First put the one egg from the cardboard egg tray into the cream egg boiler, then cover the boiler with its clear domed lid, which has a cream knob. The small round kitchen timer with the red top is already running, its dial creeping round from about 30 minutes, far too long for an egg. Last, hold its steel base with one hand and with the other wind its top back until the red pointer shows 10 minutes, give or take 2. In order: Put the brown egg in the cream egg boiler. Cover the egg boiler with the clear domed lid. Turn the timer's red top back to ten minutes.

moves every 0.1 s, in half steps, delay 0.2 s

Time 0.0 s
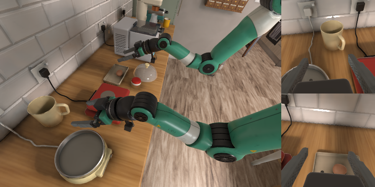C548 R483600411418553522526500597080e590581382 L456600315419554522526500597080e564581286

hold
B503504500
B510514500
B519528501
B526539501
B530545501
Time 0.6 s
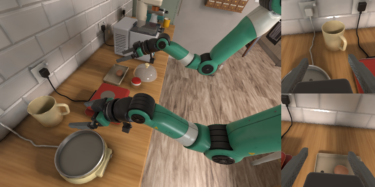C548 R480600408418554522526500597080e588581380 L454600312419554522526500597080e562581284

B530544500
B526537500
B518526500
B508512501
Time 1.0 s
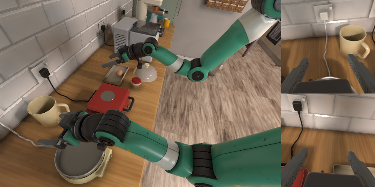C548 R463600394418553522526500597080e572581367 L437600297418553522526500597080e546581270

hold
hold
hold
hold
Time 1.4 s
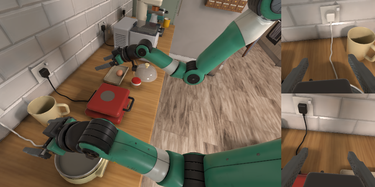C548 R458600390418554522526500597080e566581361 L433600294419554522526500597080e540581265

hold
R512514518501502502494
R528530539
R548552564499504498500
R562566582498504494500
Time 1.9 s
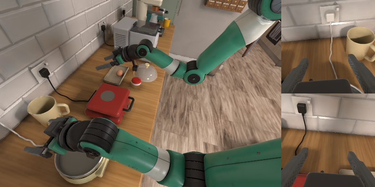C548 R459601391418553522526500597080e566581361 L433600294418554522526500597080e540581265

R569576593497506488500
R573580595496506483500
R574580597495506482500
R575578594493506483500
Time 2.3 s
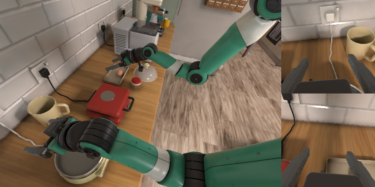C548 R469611404421556523528500596074e572582363 L433600294419554522526500597080e540581265

R567568585494506484500
R557558570496506486500
R543544553497506488500
R531534539
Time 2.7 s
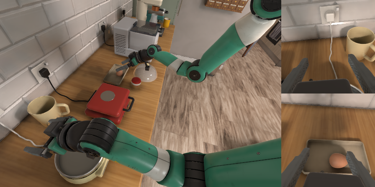C548 R480624419427564523531500595074e574582367 L433600294419554522526500597080e540581265

R518520524498502494500
hold
hold
hold
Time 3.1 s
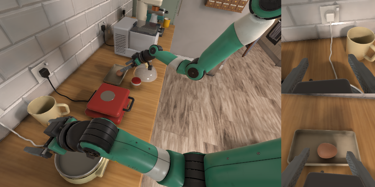C548 R485629425430568524533500595074e573582370 L433600294418554522526500597080e540581265

hold
R491516504499500496497
R480534506498500489497
R468554509496500486500
R462562511495500482497
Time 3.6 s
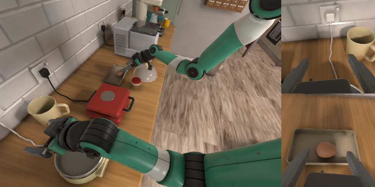C548 R485630425431568524533500595074e573581371 L433600294418554522526500597080e540581265

R465560509493500483500
R469552508494500484497
R478540507497500488500
R484530506499500491500
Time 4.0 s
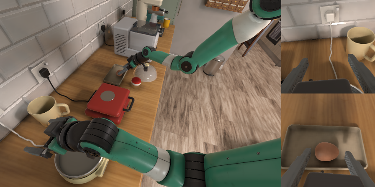C548 R479639427437575522532500595068e564577377 L433600294418554522526500597080e540581265

R489518502498500494500
hold
hold
R500500500500500500497
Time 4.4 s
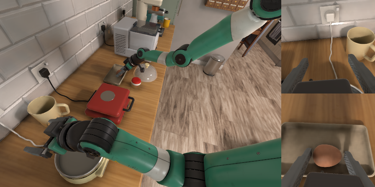C548 R476644428441578520532500595065e557572381 L433600294418554522526500597080e540581265

R500500500500500500497
R500500500500500500497
R500500500500500500497
hold
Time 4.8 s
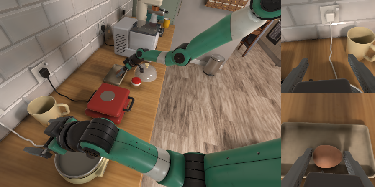C548 R476645428442579520532500595062e556572381 L433600294418554522526500597080e540581265

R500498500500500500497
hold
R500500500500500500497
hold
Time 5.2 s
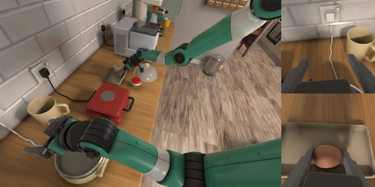C548 R476645428442579520532500595056e556572381 L433600294418554522526500597080e540581265

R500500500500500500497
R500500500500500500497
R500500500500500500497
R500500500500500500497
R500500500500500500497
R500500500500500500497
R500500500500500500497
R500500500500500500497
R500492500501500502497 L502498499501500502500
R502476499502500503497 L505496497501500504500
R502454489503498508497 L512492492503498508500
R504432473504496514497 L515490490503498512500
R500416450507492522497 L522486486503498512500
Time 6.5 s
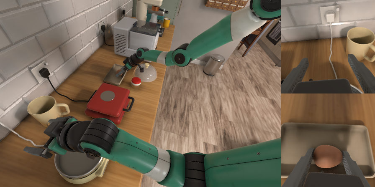C548 R476644428441578520532500595056e557572381 L433600293418553522526500597080e541581265

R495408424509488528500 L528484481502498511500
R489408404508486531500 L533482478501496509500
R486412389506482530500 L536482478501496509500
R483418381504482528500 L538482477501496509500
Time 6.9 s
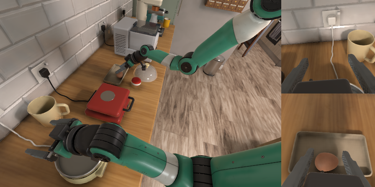C548 R476632421434572521529499596057e566579373 L436598291415548522525500597080e546583263

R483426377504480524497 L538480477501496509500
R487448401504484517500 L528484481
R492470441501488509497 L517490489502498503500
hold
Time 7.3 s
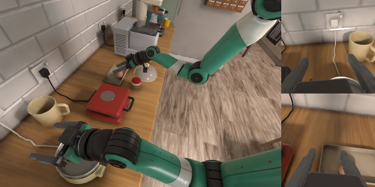C548 R474618403422560517521500598050e575583363 L442595288412543520523500597080e553584261

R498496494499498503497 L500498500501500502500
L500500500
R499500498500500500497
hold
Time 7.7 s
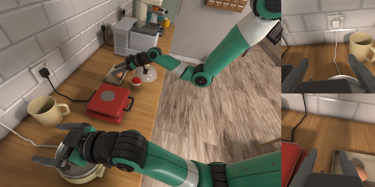C548 R473614396419557513516500599044e577584361 L444594286411542520522500598080e556585260

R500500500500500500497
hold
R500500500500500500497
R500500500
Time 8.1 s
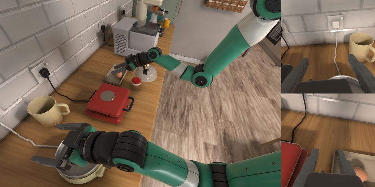C548 R473614396419557513516500599038e577584361 L444594286411541520522500598080e556585260

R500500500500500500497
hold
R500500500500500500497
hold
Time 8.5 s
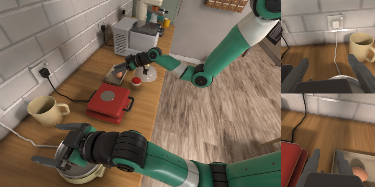C548 R473614396419557513516500599032e578584361 L444594286411541520522500598080e556585260

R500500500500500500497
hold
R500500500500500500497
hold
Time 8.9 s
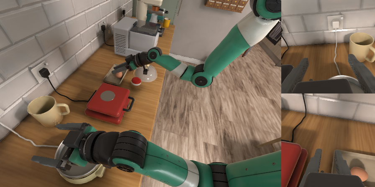C548 R473614396419557513516500599026e578584361 L444594286411541520522500598080e556585260

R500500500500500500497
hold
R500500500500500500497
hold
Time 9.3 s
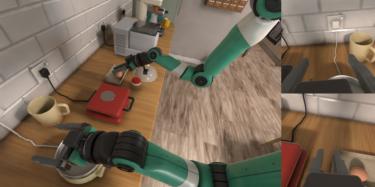C548 R473614396419557513516500599020e578584361 L444594286411541520522500598080e556585260

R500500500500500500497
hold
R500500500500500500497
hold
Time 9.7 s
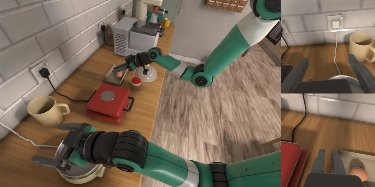C548 R473614396419557513516500599014e578584361 L444594286411541520522500598080e556585260

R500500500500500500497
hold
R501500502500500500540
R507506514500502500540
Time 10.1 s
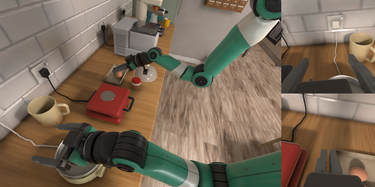C548 R473614396419557513516500599006e578584361 L444594286411541520522500598080e556585260

R514512532500504500540
R525524555499506498540
R532536573498506494540
R537544584499506491530
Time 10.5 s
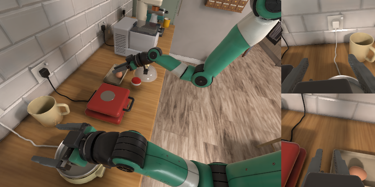C548 R474615398419557514517500599030e578584361 L444594286411541520522500598080e556585260

R538550585498508489500
R535550578498508489500
R530544567498506489500
R524536551499504491500
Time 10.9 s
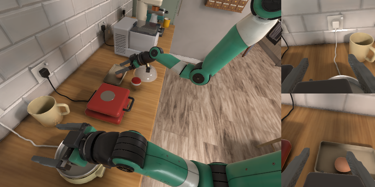C548 R479621410422560516520500598074e577583365 L444594286411541520522500598080e556585260

R520528537499504491500
R513518523
hold
hold
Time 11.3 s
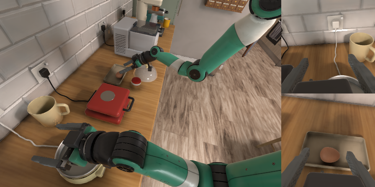C548 R483628419425564517523500597074e575582369 L444594286411541520522500598080e556585260

hold
hold
R491516501497500492497
R481534503496500486497
R471554507494500477500
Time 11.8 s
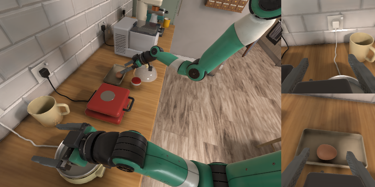C548 R484629421426565518523500597074e575582369 L444594286411541520522500598080e556585260

R467564508494500473497
R468562507494500473497
R473552506494500477497
R479540504495500482497
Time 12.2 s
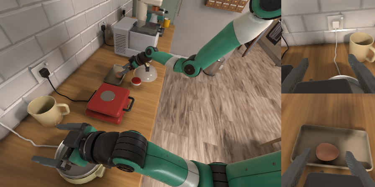C548 R480636422433572516523500597070e568579374 L444594286411541520522500598080e556585260

R485530503496500486497
R491518501499500491500
hold
hold
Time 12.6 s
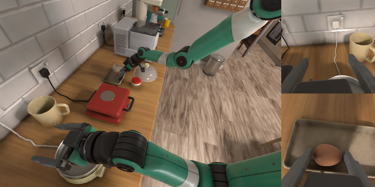C548 R476644423442580514523501597064e558573380 L444594286411541520522500598080e556585260

R500500500500500500497
R500500500500500500497
R500500500500500500497
hold
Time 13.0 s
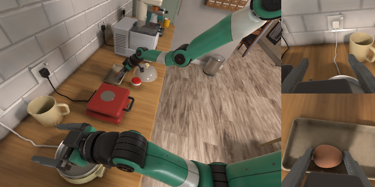C548 R476645423443581514523500597061e556572380 L444594286411541520522500598080e556585260

R500500500500500500497
hold
R500500500500500500497
hold
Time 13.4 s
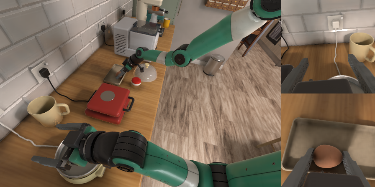C548 R476645423443581514523500597056e556572380 L444594286411541520522500598080e556585260

R500500500500500500497
R500500500500500500497
R500500500500500500497
R500500500500500500497
R500500500500500500497
R500500500500500500497
R500500500500500500497
R502490499499500503497 L503498498
R502474499501500509497 L507494496501500502500
R502450489504500517497 L513492491501498504500
R502424470506496527497 L520488487502498506500
R498408443508492533500 L523486484501498509500
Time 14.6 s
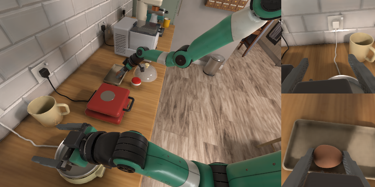C548 R476643422441580514523500597056e558573380 L445593286411541520522500598080e556585260

R492400416508488538497 L527484482502498511500
R486402396507486536497 L527484482502496511500
R483408384505484533500 L528486484501496509500
R482416375503482527500 L526486485501496509500
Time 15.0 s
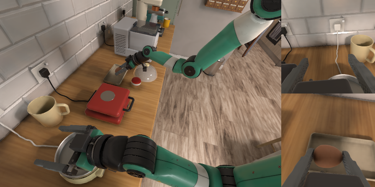C548 R476628413428568515520500598056e568580371 L449591284409537519521500598080e561585259

R482424368503480522500 L526484485501498509500
R481436364501478519500 L527484482501498509500
R482446358500478514500 L527484482502498511500
R483458355499478510500 L527486482504498509500
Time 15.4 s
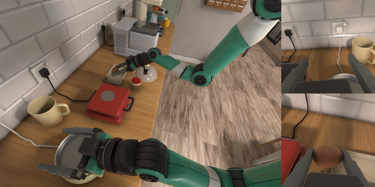C548 R473615394418556509511500599056e577584362 L453589281407532518519500598080e567585258

R483470352498478504500 L527486482504498509500
R485482351498478501500 L527484482501496509500
R484490350499478498500 L527484482501496509500
R484498350501478497500 L528484484501496509500
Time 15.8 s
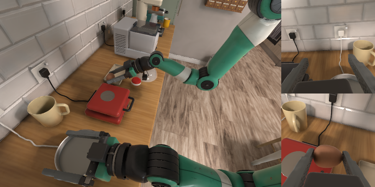C548 R470609371415552499499500600056e581584357 L457586278405527517517500598080e573584257

R484502350501476497500 L527486482501498509500
R485508351499476496500 L525484483501498509500
R487512350499478496500 L525486483501498509500
R487518350500478493500 L525484483502498511500
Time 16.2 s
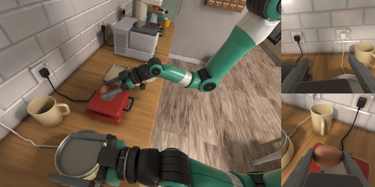C548 R468608347416554490487500599056e580584355 L462584275404522515516500599080e579583256

R487522350502478492500 L528486484501498509500
R488526352502478489500 L527486482501498509500
R489530354503478486500 L527484482501496509500
R490532365504480485500 L525486483501496509500
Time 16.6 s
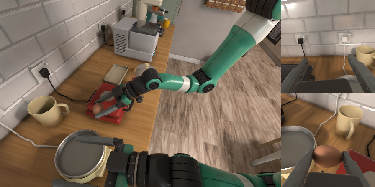C548 R465611323420557480476500597056e574583351 L466581272402517514514500599080e585582255

R492530383503482486500 L523488487501498509500
R494524408504486488500 L518490491
R495518431502488489500 L513492491501500504500
R498512453503492491500 L508494494
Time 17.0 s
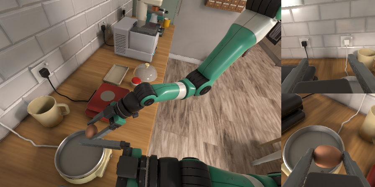C548 R464616302427563473466500594056e565580344 L470579270402512512513500599080e591580255

hold
hold
hold
hold
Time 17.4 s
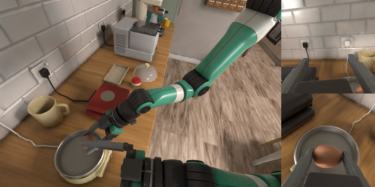C548 R463618294431567471462500592056e560577340 L471578269401511512512500599080e593579256

R488514496
R477528491
R464544486
R458552484 L500500500
R464552486
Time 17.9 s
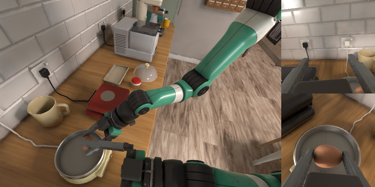C548 R462620293431567471462500592056e558576339 L472578269401511512512500599080e593579256

R474546491
R487534494
R493526497500500500520
R496516498
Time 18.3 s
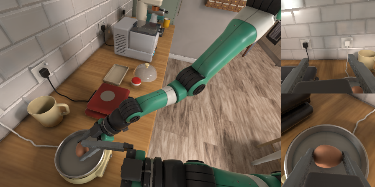C548 R456628291431567471462500592056e551571335 L472578269401511512512500599080e593579256

hold
hold
hold
hold
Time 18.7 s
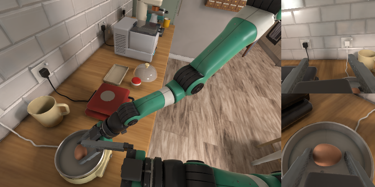C548 R455631291431567471462500592073e549569334 L472578269401511512512500599080e593579256

hold
hold
hold
hold
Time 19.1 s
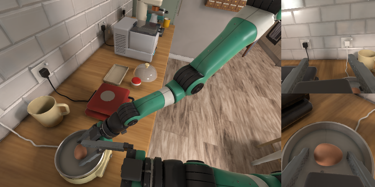C548 R455632291431567471462500592076e549569334 L472578269401511512513500599080e593579256

R505486504 L510506515500504500482
R513472508 L518512531501510497500
R524452518499502503500 L523516538499512496500
R534440533498506504500 L521514534499512496500
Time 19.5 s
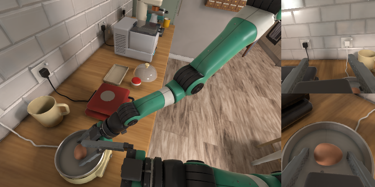C548 R455631291431567471462500592076e549570334 L472578269401511513513500599080e593579256

R543430553498510508500 L521514534499512498500
R550428575496516512504 L524518539499514496500
R552430593495520518500 L534524554498518494500
R551436605493524522500 L543528568498524494500
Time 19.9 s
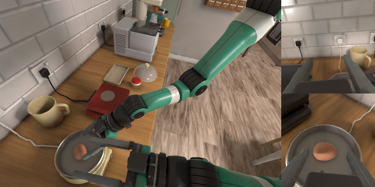C548 R460622295429565473464500593076e558576339 L475581275403513519519500598062e596578254

R550442615496526522500 L549532578497526492500
R552446622494528521500 L552536581497528492500
R552448624497530521500 L551536584497528492500
R553448626497530521500 L555538586496530491500
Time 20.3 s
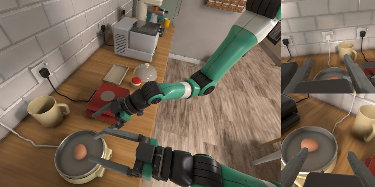C548 R468612311421557479475500597080e573583347 L481585285406516530530500595062e598576248

R553448626498530523500 L563542598496534491500
R554448628499530524500 L571546611493538490500
R554448628499530524500 L578550621492542488500
R554448628502530525500 L582552623492544488500
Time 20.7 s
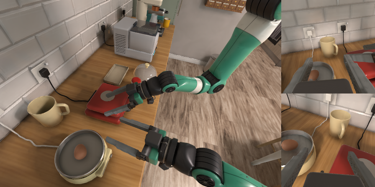C548 R477603331412547492490500600080e588585354 L490591298413521544546500589062e596575239

R554446628502532525500 L585552624492544488500
R557448628504532524500 L586554623491544489500
R557446628504532524500 L586554623491544489500
R557448628504530524500 L586556623489544491500
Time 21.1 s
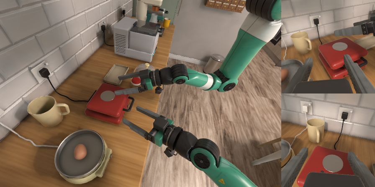C548 R486595351407536506507500600080e602584357 L502599318427529562565500576062e586577232

R557448628506530523500 L586556623489546491500
R557448625506530523500 L587554620487546492500
R549456607506526520500 L584552615488544493500
R538466583506520516500 L579548608488540493500
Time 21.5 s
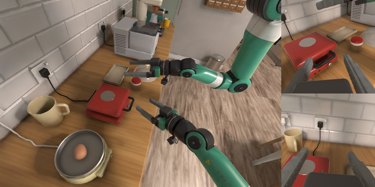C548 R495586371405524522523500597080e613581353 L516608337445536576581500559062e575581235

R527476562505514511500 L568542592491534494500
R520480549503512508500 L557532575492528496500
R518486538503510505500 L541524554493522497500
R514488529503508505500 L528516539496516498500
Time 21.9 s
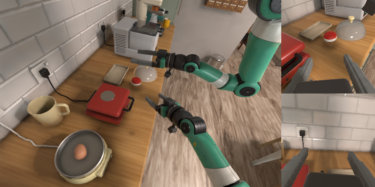C548 R501580386407514534534500594080e617580346 L528616355464542583592501539062e568584245

R509492521 L516510521496510498500
hold
hold
hold
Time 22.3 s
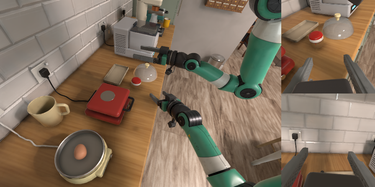C548 R504578391408511538538499592080e616579344 L534619362473545585595500530062e566585251

hold
hold
B499495504
B498485510
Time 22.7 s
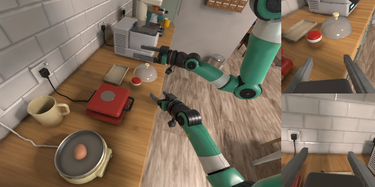C548 R504578392408510539539499592080e616579343 L534620363474545585596500529062e566585251

R501500502 B497473518
B496463525
B495454531
B494446536
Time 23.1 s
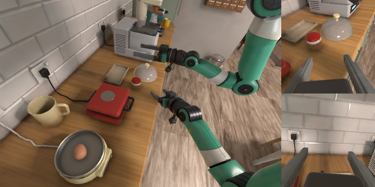C548 R504578396407510536536499593080e617579349 L535620368471545584595500532062e570585256

B494439541
L499500503 B494434544
B493431546
B493430547
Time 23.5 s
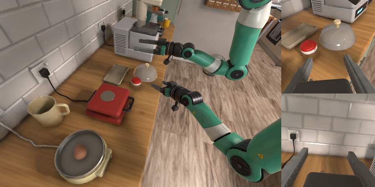C548 R502578409404510525525499597080e620579374 L536620385462545581591500542062e582585276

B494431547
B494434545
B494438542
B494444539
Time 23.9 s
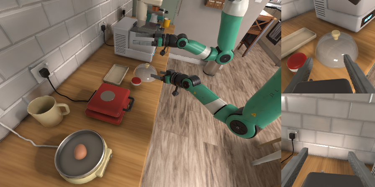C548 R499578426401510512512499599080e620579406 L535620406452545575584500554062e596585305

B495451534
B496460527
B497469520
B497480513
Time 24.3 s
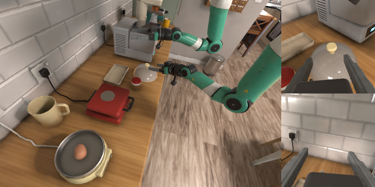C548 R494578438401510501501499600080e617579433 L533620423444545569578500563062e604585329

B498491507
hold
hold
hold
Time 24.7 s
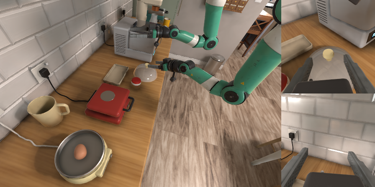C548 R492578442401510498498499600080e614579444 L532620428441545567575500566062e606585340

hold
L491510511500500500486
L481520522
L471530536
L467536541
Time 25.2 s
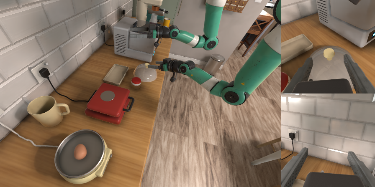C548 R492578442401510498498499600080e614579443 L531620428442545567576500566062e606585339

L469536540
L473532535
L479524526
L483518518
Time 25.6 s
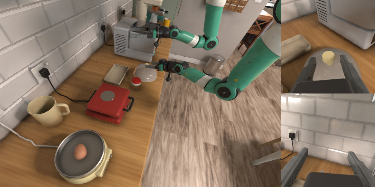C548 R492578442401510498498499600080e614579443 L526625434441545567576500566048e601585346

L491510511
hold
hold
L498500501500500500460
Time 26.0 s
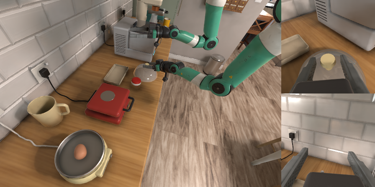C548 R492578442401510498498499600080e614579443 L523629438441545567576500566048e597585350

L498500501500500500460
L500500500500500500460
L500500500500500500460
L500500500500500500469
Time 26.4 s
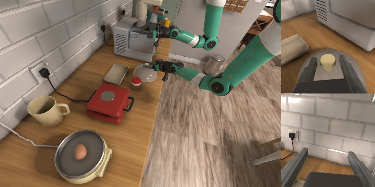C548 R492578442401510498498499600080e614579443 L523629438441545567576500566037e597585351

hold
L500500500
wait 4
L496474498
L489446495500498500500
L470414484500492500500
L451398473502488499500
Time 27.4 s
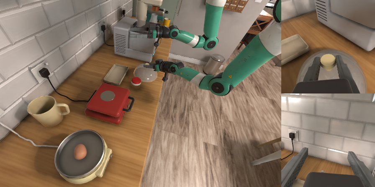C548 R492578442401510498498499600080e614579443 L523628438442545567576500566031e597585351

L430392460500482500500
L416396450501480502500
L409408436501476502500
L408422420501474502500
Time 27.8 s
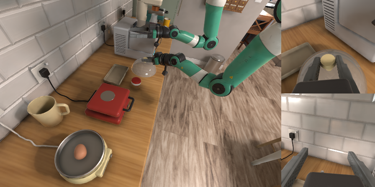C548 R492578442401510498498499600080e614579443 L517614434439546564572500569031e597585350

L411440403500470500500
L417456390500468500500
L422472379500468500500
L428484370500468500500
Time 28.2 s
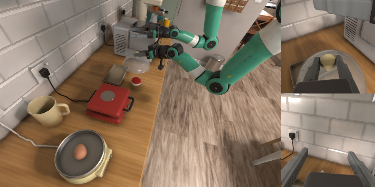C548 R492578442401510498498499600080e614579443 L502600423430546556562500578031e593584352

L433492367500470500500
L436498365500470500500
L438500364498468501500
L440500362498468501500
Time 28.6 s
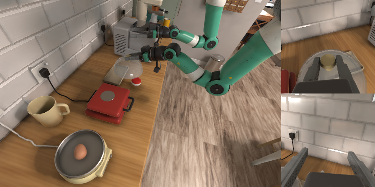C548 R492578442401510498498499600080e614579443 L490596403422546543548499588031e591584350

L440502362498468501500
L440502362500468500500
L440502362500468500500
L440500362500470500500
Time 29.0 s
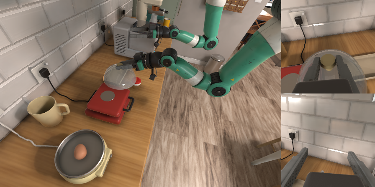C548 R492578442401510498498499600080e614579443 L481596381416546529533500594031e589584348

L441502361498470501500
L441502361500470500500
L441502361500468500500
L441500361500468500500
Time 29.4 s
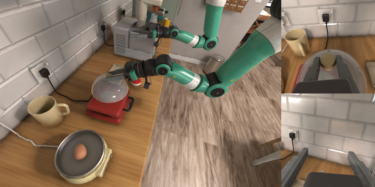C548 R492578442401510498498499600080e614579443 L471596359412546516517500598031e584583346

L443502360500468500500
L446502361500468500500
L449504359500468500500
L458506357498466501500
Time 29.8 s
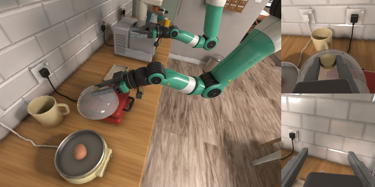C548 R492578442401510498498499600080e614579443 L461597337411546501501499600031e576580342

L470512354498464501500
L483514355500464500500
L496518371500466500500
L506518390499470498500
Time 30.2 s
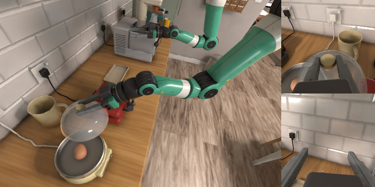C548 R492578442401510498498499600080e614579443 L454597314412545485483500598031e567576337

L511518418499476498500
L511514440500482500500
L507508464
L505504482500494500500
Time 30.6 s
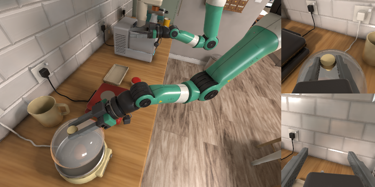C548 R492578442401510498498499600080e614579443 L454600295416546470466500594031e564574332

hold
hold
hold
L501514502
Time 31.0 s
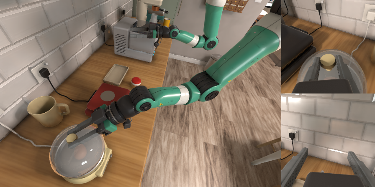C548 R492578442401510498498499600080e614579443 L455601290418546466462500592031e563573332

L499530503498500501500
L499538503
L499536503
L501526502
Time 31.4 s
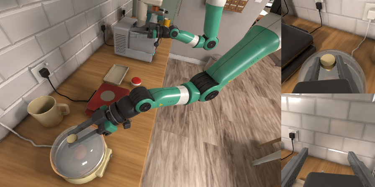C548 R492578442401510498498499600080e614579443 L455603291418546466461500592031e564573332

L500520500500500500527
L500512500
hold
hold
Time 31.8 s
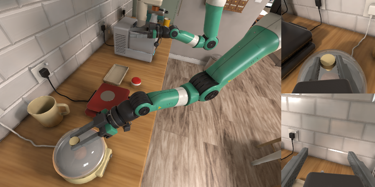C548 R492578442401510498498499600080e614579443 L455608291418545465461500592036e563573332

hold
hold
R504508495 L513486506500502500500
R507516488501500502500 L529474514
R512528478501498504500 L558468533500506500500
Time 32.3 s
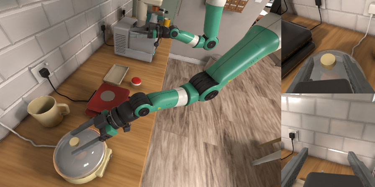C548 R492578442401510498498499600080e614579443 L455609291418545465461500592058e563573332

R514534471502496506500 L582470551500512500500
R518540466503492508500 L600482568502518499500
R519540463503488508500 L610496578501522497522
R521542462504484507500 L610510585501526497500
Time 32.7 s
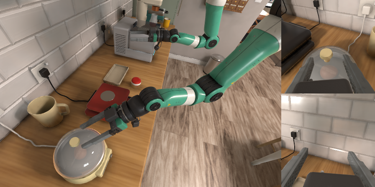C548 R494582439400508497497498600080e616579446 L464604296417545469465500594058e572578335

R521540462503484505500 L608518587499526498500
R517534467502484503500 L594520577500524500500
R513532469503486501500 L578518563500522500500
R511528473502486499500 L564516553500518500500
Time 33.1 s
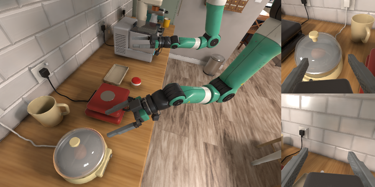C548 R497589433401505489489496599080e618578448 L482605310414547480478501597080e590584341

R512526475501486497500e503498493 L560518551502518499500e566500523
R513530472501482494500 L574522564502522499500
R517540467502478492500 L588530581502530499500
R521544460502474484500 L596532594501538497500
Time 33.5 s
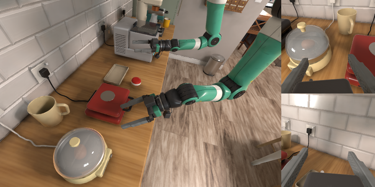C548 R499593429402504483482495598080e619576448 L493608319412547489488500599080e603583345

R523556456503474479500 L598538603501542497500
R523558458504476473500 L591540605501546497500
R522556461506476472500 L583542606501548497500
R522554464506478469500 L571542607501550497500
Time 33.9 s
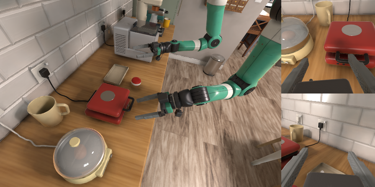C548 R502600423405511470469496595080e619577445 L509614333413549507508500600080e617583351

R521554467509480467500 L560542609501550497500
R521552467511482466500 L545544614501550497500
R521550470514484467500 L531546619499550498500
R520548472517486467500 L513550624498550497500
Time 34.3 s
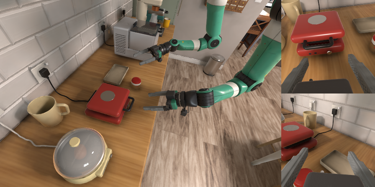C548 R505608417413528460458499591080e619577444 L520620351418550529534500594080e626580355

R521548474519488468500 L497552629498550497500
R521548474519488468500 L479550631498548497500
R519548475521490470500 L469548631499544496500
R518544476517490474500 L467542616501538497500
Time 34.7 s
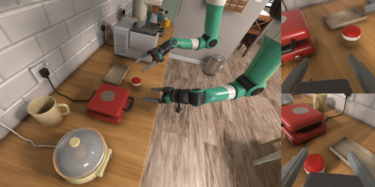C548 R509616412423547456450499587080e617578447 L522628370430551549558501582080e625581350

R516538477512490478500 L468534596499532498500
R514530481508490483500 L474526573499524498500
R512522485506492487500 L479518552499518498500
R508512490502494492500 L488510532
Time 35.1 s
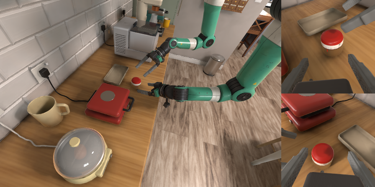C548 R512623408433561457445499584080e612580450 L517635388442552562573500568080e612584344

R504506495
L499502506
hold
hold
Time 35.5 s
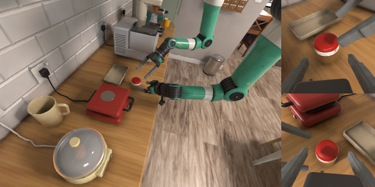C548 R513625407437564456443500582080e610581450 L515636394446553565577500564080e606585344

R499502498 L498502501
R494510494 L491510508
R486522490499500503500 L482520519
R477534484 L472530530
R472542480498500504500 L465538538
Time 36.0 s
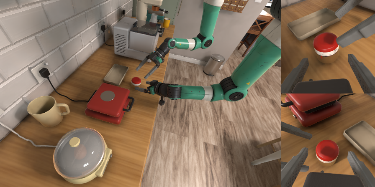C548 R513626406437564456443500582080e610581449 L515637394446553566577500564080e605585344

R472540480 L467538537
R477536484499500503500 L471532532
R482526488499500503500 L479524523
R489520491 L485518517
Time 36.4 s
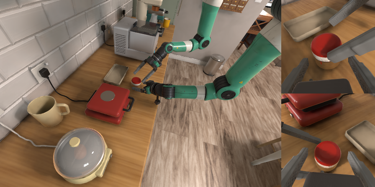C548 R509632404436563455443500582080e605582449 L510643399446553566577500564080e597585346

R493512493 L491512511
hold
L498502501
R500500500500500500476 L500502500500502500476
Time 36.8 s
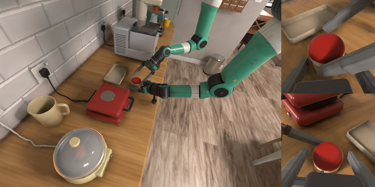C548 R506636402435562455443500582080e602583449 L507646403446553566577500564080e592584348

hold
L500500500
hold
hold
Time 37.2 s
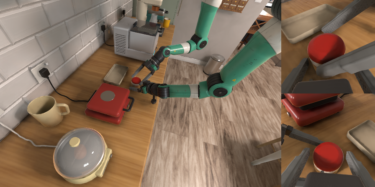C548 R506636402435562455443499582066e602583449 L506646403446553566578500563080e591584348

hold
R500500500500500500493
R500500500500500500504 L500500500500500500493
L500500500500500500504
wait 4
R500502500502490496500
R500502500504478495500
R500502500506464491500
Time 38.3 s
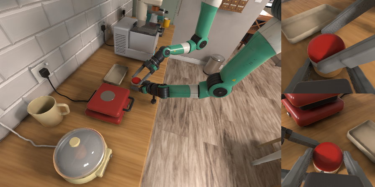C548 R506636402436562455442500582061e602583449 L506646403447553566578500563061e591584348

R502500499509456492500
R502502499511452491500
R502502499511452491500
R502502499513450491500
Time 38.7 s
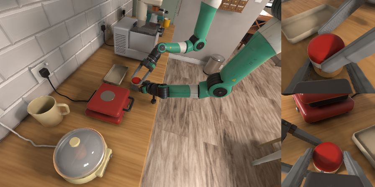C548 R506636401448566446428500569061e598584446 L506646403447553566578500563061e591584348

R503502501513450491500
R503502501514450493500
R503502501514452493500
R503502501516452494500
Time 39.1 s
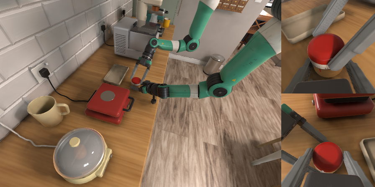C548 R506636401468572438411500546061e588585443 L506646403447553566578500563061e591584348

R503502501516452494500
R503502501515450497500
R503502501515450497500
R503502501516450499500
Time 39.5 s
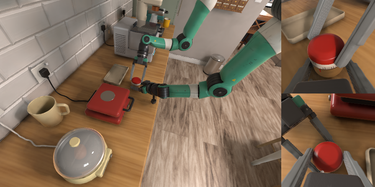C548 R507636401487577438402499520061e576584443 L506646403447553566578500563061e591584348

R501502502516452499500
R501502502516452502500 L501500497498500501500
R501502502516452502500
R501502502516450502500
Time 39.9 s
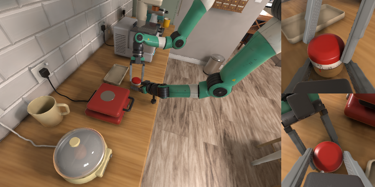C548 R507636401504582443400499492061e565582442 L506646403447553566578499563061e591584348

R501502502514450503500
R502502503511450502500
R502502503507450503500
R502500503506448501500
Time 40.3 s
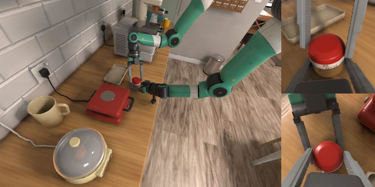C548 R508636401517586453406499465061e556579440 L506646403447553566578499563061e591584348

R502500503503448501500
R501500502503448501500
R501500502502448499500
R499500503503448501500
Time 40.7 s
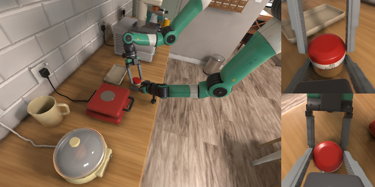C548 R508636401529587461421499439061e549575437 L506646403447553566578499563061e591584348

R499500503503450501500
R499500503503456501500
R499500503503464501500
R499500503503476501500
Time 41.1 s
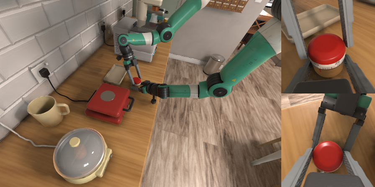C548 R508636401539587471441499419061e541570433 L506646403447553566577499563061e591584348

hold
hold
hold
hold
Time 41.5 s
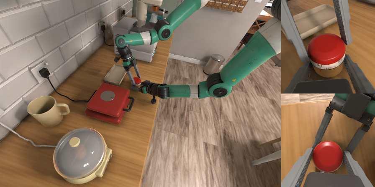C548 R508636402542587476453499412061e537566431 L506646403447553566578500563061e591584348

R498500501503500501519 L500500500498500501519
hold
hold
L500500500
hold
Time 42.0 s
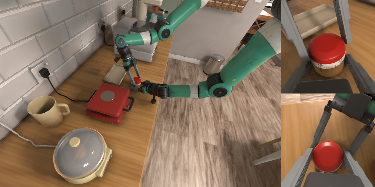C548 R508636402542588477453499412061e537566431 L506646403446553566578500563078e591584348

hold
hold
hold
R498490501 L507492493
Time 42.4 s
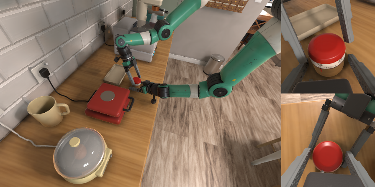C548 R508636402542588477453500412077e537566431 L506646403446553566578500563080e591584348

R497470502 L519480478
R488446493498500497500 L529458464
R479426480496500493500 L534432458
R469420468493500490500 L529416464
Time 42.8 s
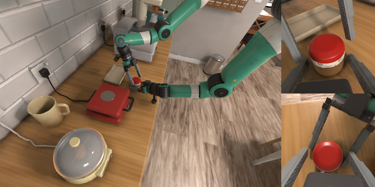C548 R508635402542588477453500412080e537566431 L507645402446553566578500563080e593584347

R467428464495500489500 L519414478
R471442467495500489500 L508426490
R476456475 L502440499
R483470482497500495500 L500458500
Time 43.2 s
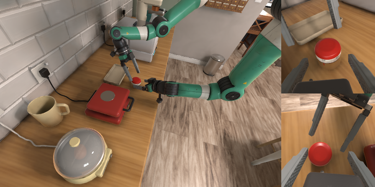C548 R504623398546585475453499412080e532560429 L512634396446553565578501563080e603585345

hold
hold
hold
hold
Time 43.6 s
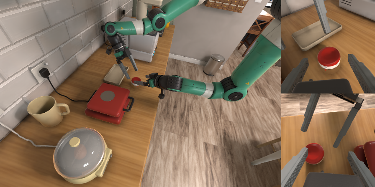C548 R501617394549583474453500412080e526553427 L513626396446553565578501563080e605585344

hold
hold
hold
hold
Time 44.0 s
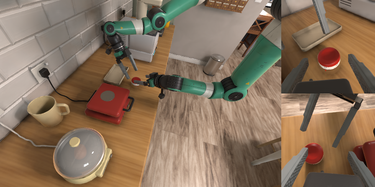C548 R501617394549583473453499412080e526552427 L513625396446553566578500563080e605585344

hold
hold
hold
hold
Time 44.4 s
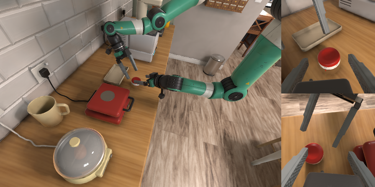C548 R501617394549583473453499412080e526552427 L513625396446553566578500563080e605585344

hold
hold
hold
hold
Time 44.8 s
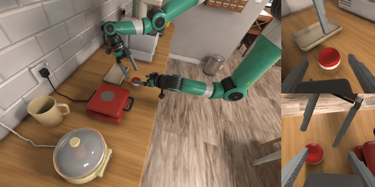C548 R501617394549583473453499412080e526552427 L513625396446553566578500563080e605585344

hold
hold
hold
hold
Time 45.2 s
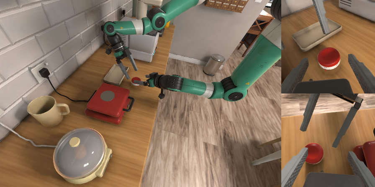C548 R501617394549583473453499412080e526552427 L513625396446553566578500563080e605585344

done
